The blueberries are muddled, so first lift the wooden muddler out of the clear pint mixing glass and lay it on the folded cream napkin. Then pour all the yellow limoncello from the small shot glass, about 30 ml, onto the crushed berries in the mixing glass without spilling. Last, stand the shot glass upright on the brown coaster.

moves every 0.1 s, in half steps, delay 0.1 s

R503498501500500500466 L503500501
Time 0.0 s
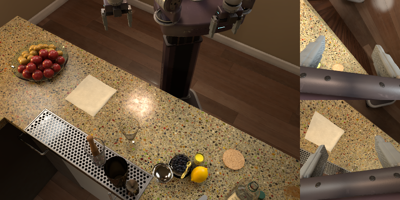C556 R467698482500600500598500520094e517603511 L580697469500600500598500521094e609604522

R498502496499500503500
R489506488498502510500
R477514469496504518500
R465520448491504527500
R460520426486506530500
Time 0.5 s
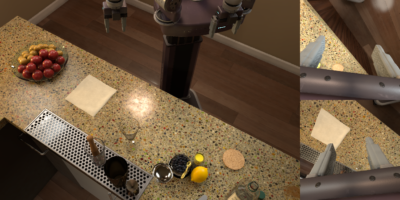C556 R463700477491600498598510518060e516604510 L581697469500600500598500521094e609604522

R458520409480506531500
R463518396474506529500
R469514390470506524500
R472512388464506518500
R478512390462506513500
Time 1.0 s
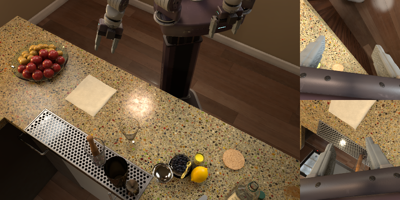C556 R452706451466592481593536508060e509606500 L580697468500600500598500521094e609604522

R485510395462504508500
R488510401462504504500
R490512406460504500500
R492514410458502497500e480544470 Le499500498
R494514413460500496500e476544465
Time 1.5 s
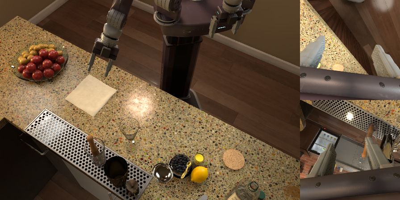C556 R446710421461577450592539488060e500616487 L580697468500600501598500521094e609604522

R498514416459500494500e470540459
R496516417459500494500e465544457
R498520420461496493500e465552457 Le501502502
R499524424460496491500
R500526428460496491500
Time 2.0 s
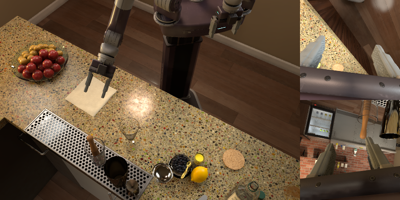C556 R445716398467557425594526478060e492629475 L580697468500600500598500521094e609605522

R501530432461494493500
R503536436461494493500
R504542442460494491500
R505550448460494491500
R506556459461496493500
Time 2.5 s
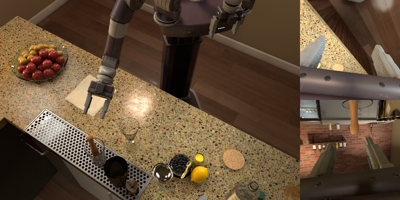C556 R445728380475530408597510477060e482652462 L581697468500600500598500521094e609605522

R507558470463496494500 L502498504
R508552480469496496500
R507538492476498497500
R504522500486500498500
hold
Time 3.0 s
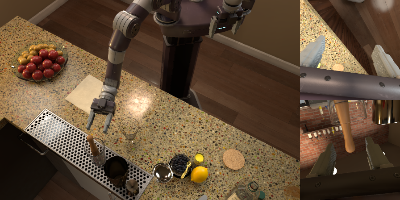C556 R446740374478508403598500478060e479675456 L580697468500600501598500521094e609605522

hold
hold
hold
hold
hold
R502494504
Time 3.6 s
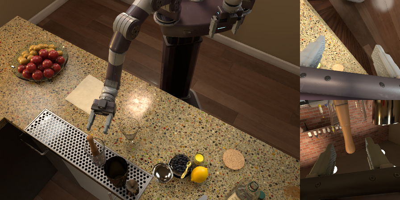C556 R446740374478507403597500478060e479676456 L580697468500600501598500521094e609605522

hold
hold
hold
hold
R498498492500500500495
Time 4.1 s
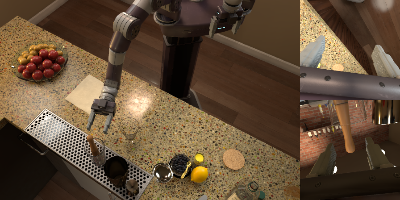C556 R446740374478507403597500478060e479675456 L580697468500600501598500521094e609605522

R494498480500498500490
R491500469
R489502461
R491500460
R494498465
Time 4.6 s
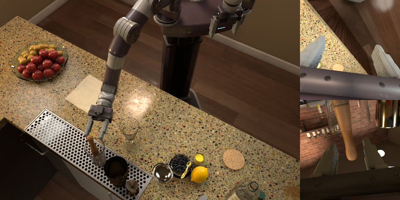C556 R443741365479507403598500479050e479681454 L580697468500600501598500521094e609605522

R496498475
R499498485
R499498494
hold
hold
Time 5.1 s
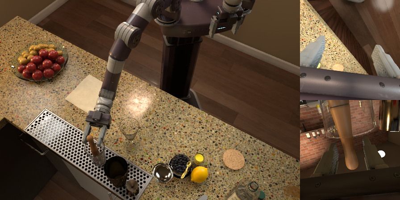C556 R442741360479507403598500479050e480684452 L580697468500600501598500521094e609605522

R504496503500500500460
R504496503500500500460
R502498504500500500462
R502498504
R502496504
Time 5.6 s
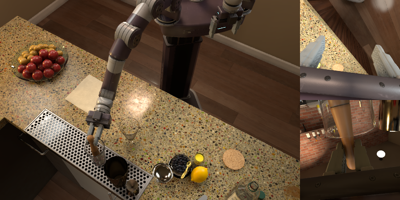C556 R442741360479507403598500479021e480683452 L581697468500600501598500521094e609605522

R501482502
R501462502
R501434502
R504416503
R504404503498500501500
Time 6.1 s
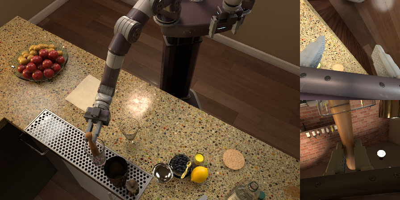C556 R442732360478508403598500478021e480676453 L580697468500600501598500521094e609605522

R503402501
R500404500
R500408500
R501428502
R503450501
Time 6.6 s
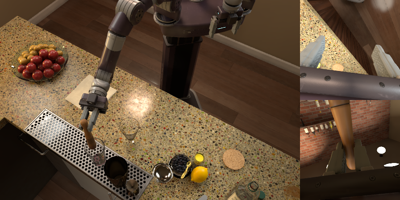C556 R442707360478507403598500478021e483657457 L580697468500600501598500521094e609605522

R503472501
hold
R502496504
hold
hold
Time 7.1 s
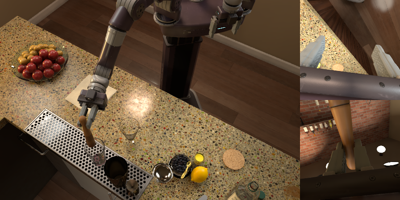C556 R442703360478507403598500478021e484652458 L580697468500600501598500521094e609605522

hold
R505496504
hold
hold
hold
R503496510504502500500
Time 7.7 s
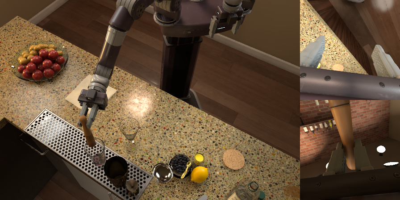C556 R442703360478507403598500478021e484652458 L580697468500600501598500521094e609605522

R505494518512502501500
R506494530521504503500
R506496542530506502500
R503502550535506502500
R499510555538506503500
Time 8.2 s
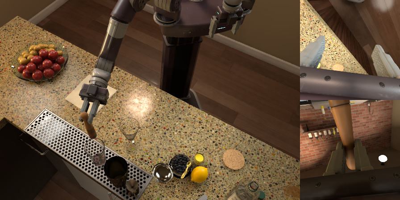C556 R443703367475524406597506475021e488641464 L580697468500600501598500521094e609605522

R496518558538508505500
R492522560538508505500
R491530561538508505500
R487534563538508505500
R485538564538508505500
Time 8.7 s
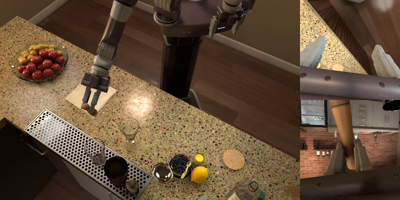C556 R441710383467554422594519473021e491632469 L580697468500600501598500521094e609605522

R483540565538506505500
R484546566539504507500
R483550567541504506500
R483554567539502502500
R482560570539502502500
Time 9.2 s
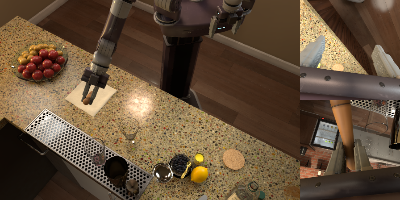C556 R437721398461574445592532478021e491632471 L580697468500600501598500521094e609605522

R480566571538500501500
R480568571539498498500
R480574571539496493500
R480578571538496492500
R483582569535494489500
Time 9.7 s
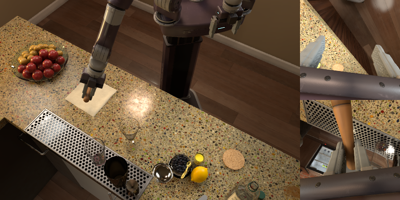C556 R431740417464589474593535492021e483637467 L580697468500600501598500521094e609605522

R486584565532492484500
R490584559530490480500
R495584552527490477500
R500582540522490473500
R506576530518488473500
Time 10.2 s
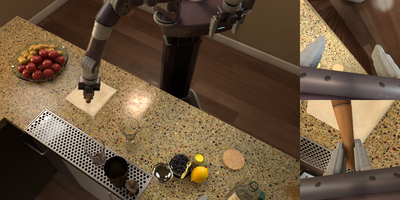C556 R428766434484599502598516510021e469658463 L580697468500600500598500521094e609605522

R509564518511490478500
R510550511507492487500
R507538505504496494500
R504530503
R501520502
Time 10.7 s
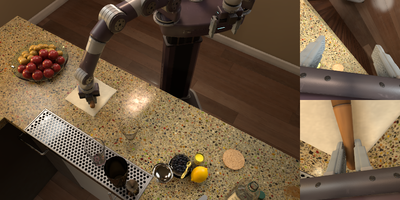C556 R429781437499600510599500517021e465673462 L580697468500600501598500521094e609605522

R501512502
R501504502
hold
R502498504
hold
R502498504500500500529 L503498501
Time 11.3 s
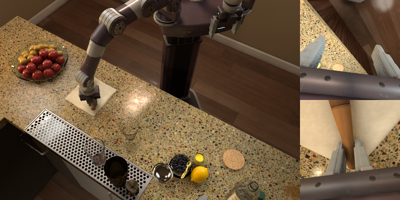C556 R429784437498600509599500517021e465675462 L580697468500600501598500521094e609605522

L514498497500496500500
R503496501 L527498491500488500500
R503484501 L546500484500480500500
R503470501499502503504 L565500478500474500500
R506450495498506505500 L579498478500470500500
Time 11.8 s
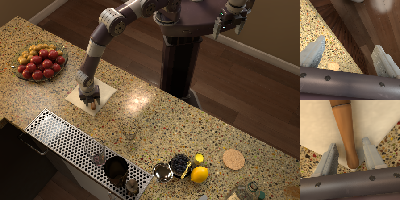C556 R429783437498600509599500517050e465674462 L586697466500600501596500529094e610605522

R512434487499512507500 L584498480499468498500
R527430477497516513500 L582500485499468498500
R544434467496520518500 L574500491499470498500
R564444458492518520500 L558498495499478498500
R578456456491514518500 L539498498499486498500
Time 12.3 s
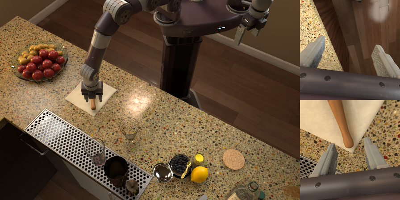C556 R435767431489599508599511505054e473658460 L606697461499600501583500555094e614605521

R587466456492510515500 L521500501
R592474456490506512500 L506500504499498498500
R594480455488502511500 L502498504
R596484456487498509500
R599488456488498506500
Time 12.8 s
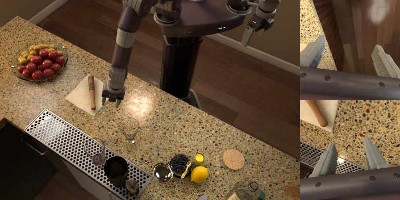C556 R457759418474597500597526495054e492647454 L611697460500600501580500560094e615605521

R600490458488498506500
R600494458487496505500
R600496458486496503500
R599498456485496501500
R599500456485496501500
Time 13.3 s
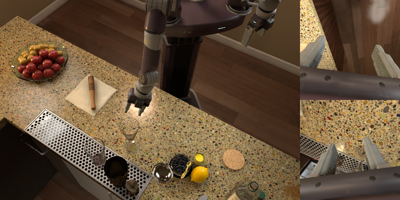C556 R484757406468594487595531494054e511645451 L612697460500600501580500560094e615605521

R600502458485496501500
R603502459482496500500
R602504457481498498500
R600506458483500497500
R597508457483500497500
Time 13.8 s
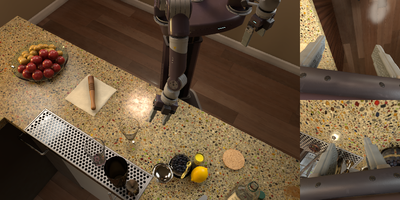C556 R511757393468590472595531492054e528649450 L612697460500600501580500560094e615605521

R599508456480502497500
R599510456479504497500
R597510457476506497500
R595512456475510495500
R590514456472514494500
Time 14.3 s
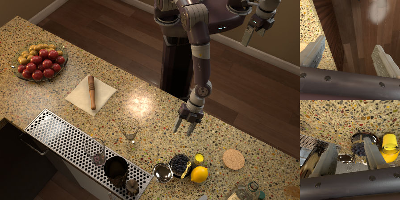C556 R538760381468584457595527483054e544660450 L612697460500600501580500560094e615605521

R580516459470516493500
R569516463470518493500
R551514467470520493500
R534512474469520491500
R518512482471520492500
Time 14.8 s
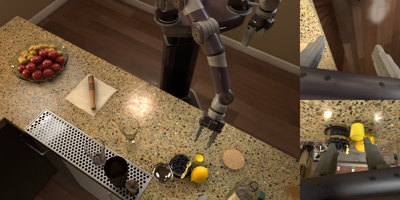C556 R558764369464573442591515462054e557677450 L612697460500600501580500560094e615605521

R507510487474520493500
R498506492479516495500
R496504497487510497500
R497502499493504499500
hold
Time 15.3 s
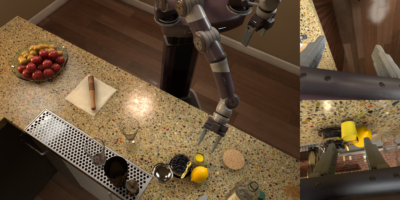C556 R561767366457562434584501446054e560689452 L612697460500600501580500560094e615605521

hold
hold
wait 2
R496498500 L497498504
hold
R496498502 L498498505
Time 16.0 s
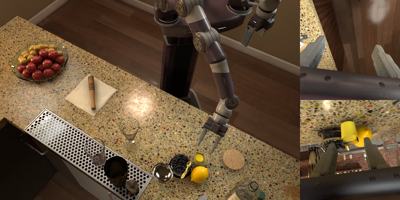C556 R561767366457562434584500446054e560689452 L612697460500600501580500560094e615605521

hold
L499498503
hold
R496500497
R493506490
R488514481
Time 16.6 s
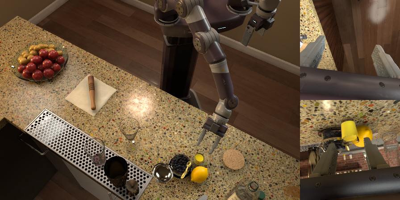C556 R560768365457561434584500446054e559691451 L612697460500600501580500560094e615605521

R484522477
R484528477
R486530480
R485530483
R486530485
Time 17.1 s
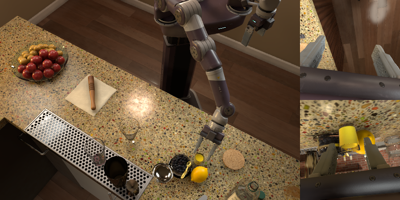C556 R557774359457562434584500446054e557699449 L612697460500600501580500560094e615605521

R489524488
R494516492
R496506497
hold
hold
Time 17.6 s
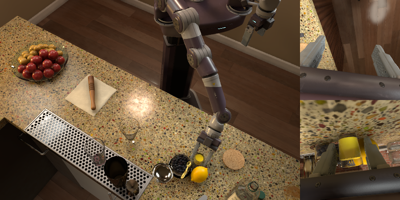C556 R554780356457562434584500446054e555709448 L612697460500600501580500560094e615605521

R499498503500500500460
R499498503500500500460
R499498503500500500460
R499498503500500500490
R499498503500500500490
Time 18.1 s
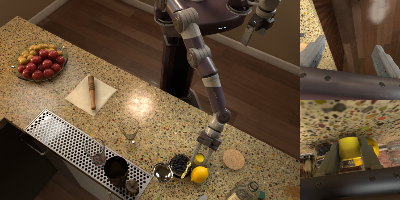C556 R554780356457562434584500446041e555709448 L612697460500600501580500560094e615605521

R499488503500500500490
R499476503
R498458501
R499446503
R499448503
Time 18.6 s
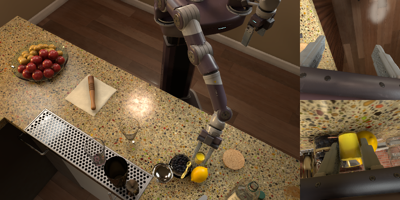C556 R554774355457562434584500446041e555703448 L612697460500600501580500560094e615605521

R499460503
R497476504
hold
hold
hold
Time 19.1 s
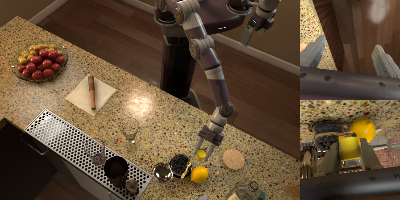C556 R554767356457562434584500446041e556695447 L612697460500600501580500560094e615605521

hold
hold
hold
hold
hold
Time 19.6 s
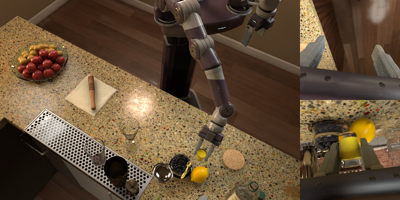C556 R554767356457562434584500446041e556695447 L612697460500600501580500560094e615605521

hold
R498488501499502498500
R498476501
R491460500499506498500
R479446499501508497500
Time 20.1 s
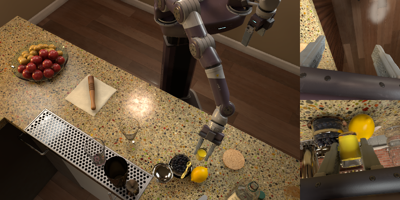C556 R554764355457562434583499445041e555693447 L612697460500600501580500560094e615605521

R466430495500510496500
R453422492500512496500
R439422491499514494500
R427426490501514493500
R418432488502516495500
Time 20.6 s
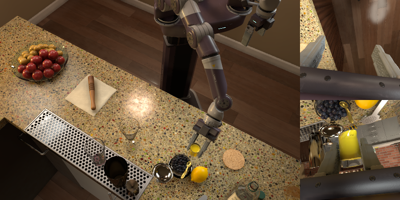C556 R540744353453564439576495436041e548674446 L612697460499600501580500560094e615605521

R411438489500516496500
R409444488499514494500
R405450490500514496500
R402456492500514496500
R401462494499514494500
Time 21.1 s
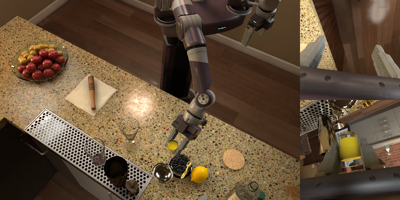C556 R518731350449567445568492427041e538666444 L612697460500600501580500560094e615605521

R399466495499514494500
R400472497499516494500
R399478500499516494500
R396486503499516494500
R396494508499516494500
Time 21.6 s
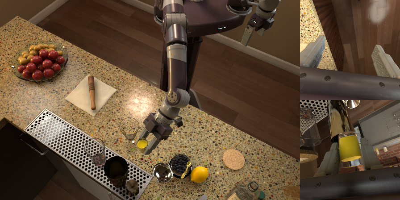C556 R490725349447570453556487418041e524662442 L611697460500600501580500560094e615605521

R398504511500516491500
R401514517500516491500
R404524519498516492500
R412534525498516492500
R422540528499516494500
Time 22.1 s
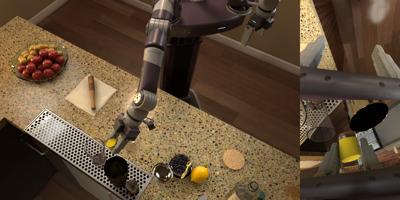C556 R462729352446575461541483411041e510667440 L611697460500600501580500560094e615605521

R438540529499512494500
R455536525499510494500
R472526519500508496500
R485516514
R494506510
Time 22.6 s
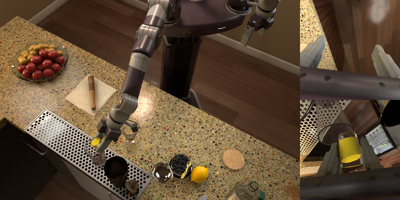C556 R448739358447578466531481407041e501675440 L611697460500600501580500560094e615605521

hold
hold
hold
hold
hold
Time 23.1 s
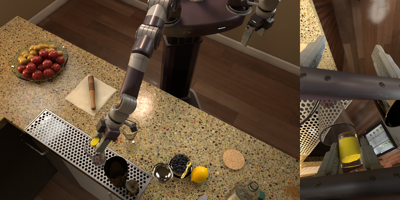C556 R448740358447578466531481407041e500675441 L611697460500600501580500560094e615605521

R506494504
hold
hold
hold
hold
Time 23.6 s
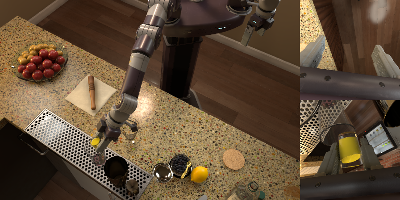C556 R448740358447578466531481407041e500675441 L611697460500600501580500560094e615605521

hold
hold
hold
hold
hold
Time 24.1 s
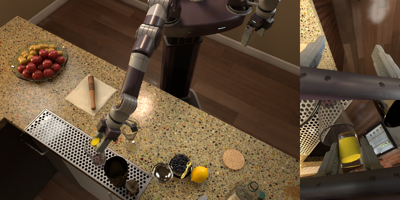C556 R448740358447578466531481407041e500675441 L611697460500600501580500560094e615605521

hold
hold
R504496503498502492500
R504498503495506485500
R504498503490508476500
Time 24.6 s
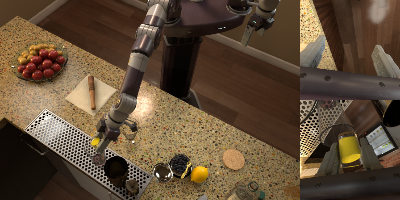C556 R448740358450580466529479407041e500675441 L611697460500600501580500560094e615605521

R505496502489508470500
R504496500487506466500
R504498500487508466500
R504498500487508466500
R504496500485508465500
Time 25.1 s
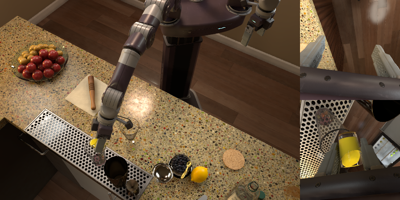C556 R449740358471587460514463408041e494674442 L611697460500600501580500560094e615605521

R504496500483508466500
R504496500484508468500
R507496501485508467500
R508496498483508466500
R508496498481508467500
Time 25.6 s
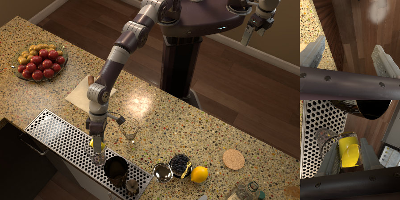C556 R450740356494586449493449414041e487676445 L611697460500600501580500560094e615605521

R508496498482508469500
R510496497482508469500
R508496498481508467500
R505496497481508467500
R504498498480508470500
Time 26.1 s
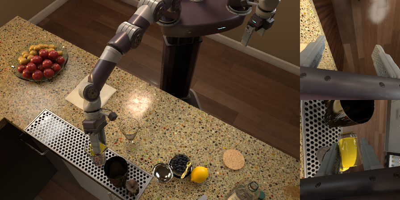C556 R452740355514575435470441426041e481680448 L611697460500600501580500560094e615605521

R503498501478510471500
R499496503478510471500
R497494504478508471500
R495492507477508469500
R495490507477508469500
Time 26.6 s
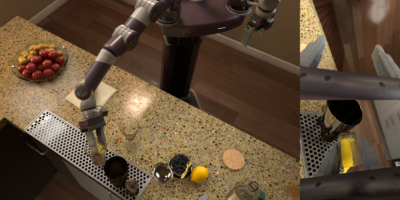C556 R451740354526555421447439441041e477687452 L611697460500600501580500560094e615605521

R494490505477508473500
R496490505482506478500
R498492505487504484500e496516506
R500494504491504491500e496504502
hold
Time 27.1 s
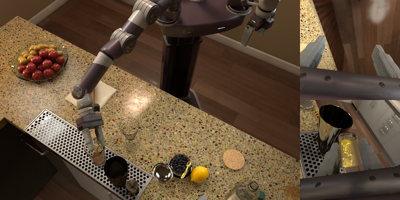C556 R449738355531536412432444454041e474694455 L611697460500600501580500560094e615605521

R503498505500500500500
hold
hold
R504496503
hold
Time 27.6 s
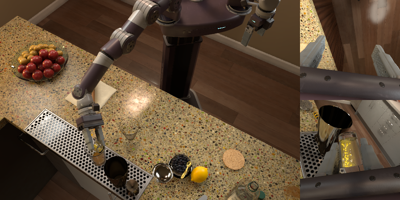C556 R449738355530535411431444454041e474694456 L611697460500600501580500560094e615604521

hold
hold
R504496503503498505500
R506498504507496510500
R508502503513494516500
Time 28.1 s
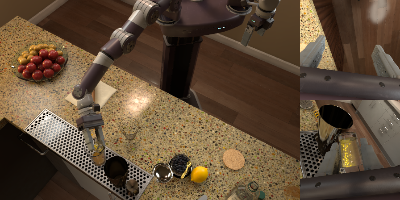C556 R450738354530537412433443453041e474694455 L611697460500600501580500560094e615604521

R510504502518494522500
R509502500521492528500
R510498502522492529500
R513486500518490531500
R519468497512488532500
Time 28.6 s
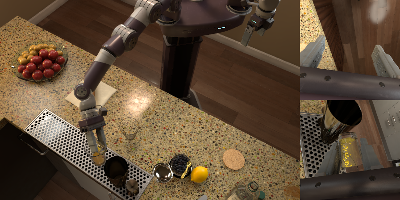C556 R452740354525558422450439438041e476686452 L611697460500600501580500560094e615604521

R531452495507484532500
R546444494502482530500
R563448495498478530500
R577458497498476530500
R589470499498476528500
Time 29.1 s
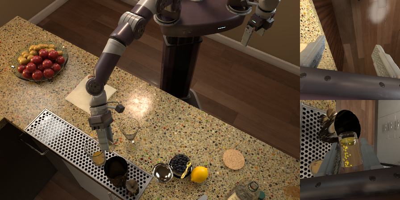C556 R463728352519566428481430431041e485669450 L611697460500600501580500560094e615604521

R597482500497474526500
R602492502497472526500
R606498505497472526500
R607504508496474527500
R609508507496474527500
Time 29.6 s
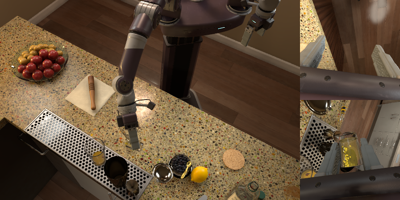C556 R493726351518569430520428434041e502656451 L611697460500600501580500560094e615604521

R609512507497472524500
R609514507497472524500
R609518507495472525500
R608522510495472525500
R607524511494474523500
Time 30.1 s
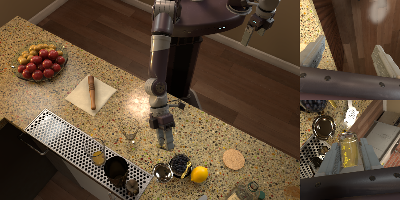C556 R519731352519571432550434445041e515655451 L611697460500600501580500560094e615604521

R608526510492474524500
R606528509492472524500
R604530510492472524500
R604534510490474525500
R604534510489474523500
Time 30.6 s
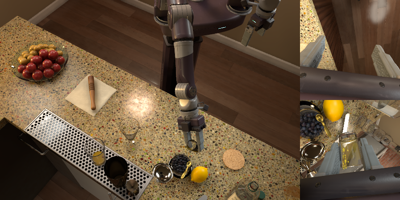C556 R551740354519571432578447467041e533661451 L611697460500600501580500560094e615604521

R602536511489474523500
R599538510489472523500
R595542510488474524500
R592544509488474524500
R588544509487474522500
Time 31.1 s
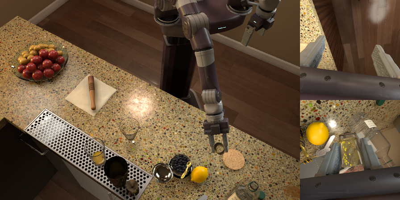C556 R575751355520569430593464491041e545668448 L612697460500600501580500560094e615604521

R581546510485474523500
R573548510485474523500
R561550509485476523500
R545550509485478523500
R529550508485480523500
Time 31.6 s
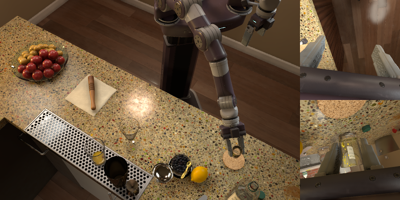C556 R596766357521564426598489519041e560683447 L612697460500600501580500560094e615604521

R514544506488484517500
R505538504492490511500
R499530503496496506500
R496526502
R496518502
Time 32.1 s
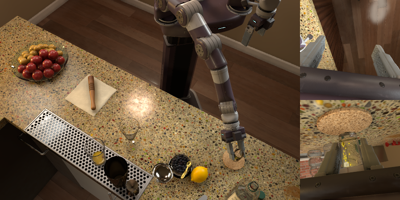C556 R599776358521562424596500527041e562693448 L612697460500600501580500560094e615604521

R496510502
hold
hold
R499498503
hold
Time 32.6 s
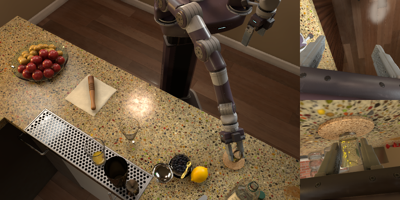C556 R598778358521562424596500527041e562697448 L612697460500600501580500560094e615604521

hold
hold
hold
R495496503
hold
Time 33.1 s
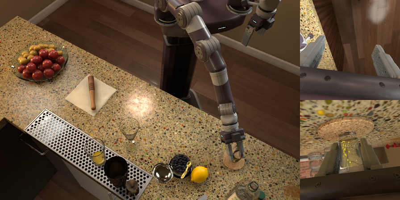C556 R598778358521562424596500527041e562697448 L612697460500600501580500560094e615604521

R496498502
hold
hold
hold
R497498504
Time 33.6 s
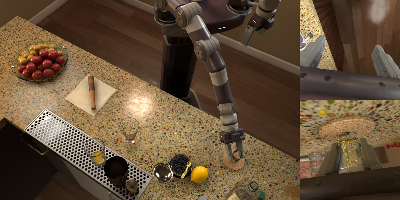C556 R598778358521562424596500527041e561697448 L612697460500600501580500560094e615604521

R497500504500500500529
hold
hold
hold
R497496504
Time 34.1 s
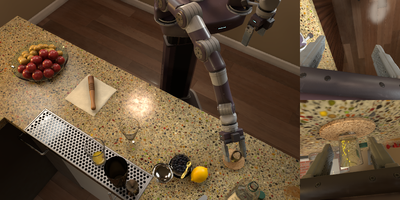C556 R598779358521562424596500527070e561697448 L612697460500600501580500560094e615604521

R496484511
R493470522
R490450534
R487434545
R485424550
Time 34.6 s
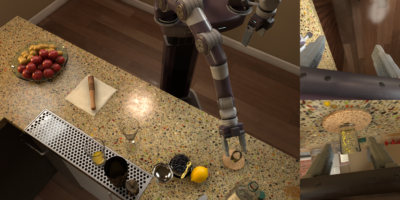C556 R596771363521562424596500527070e561688449 L612697460499600501580500560094e615604521

R485428550500500500500
R486444539
R490462525
R495480512
hold
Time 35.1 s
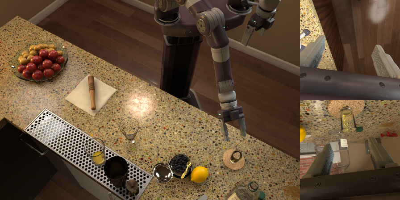C556 R593756373521561424596500527070e560667455 L612697460499600501580500560094e615604521

hold
R499498503
hold
hold
hold
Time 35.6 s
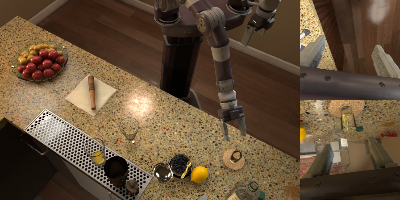C556 R593756373521562424596500527070e560667455 L612697460500600501580500560094e615604521

hold
hold
hold
hold
hold
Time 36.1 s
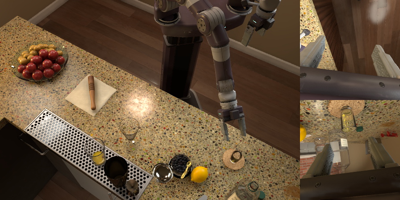C556 R593756373521562424596500527070e560667455 L612697460500600501580500560094e615604521

hold
hold
hold
hold
hold
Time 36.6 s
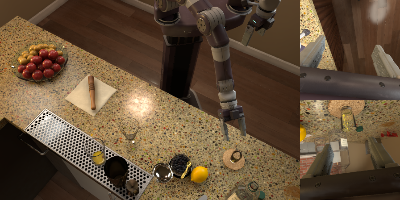C556 R593756373521562424596500527070e560667455 L612697460500600501580500560094e615604521

done
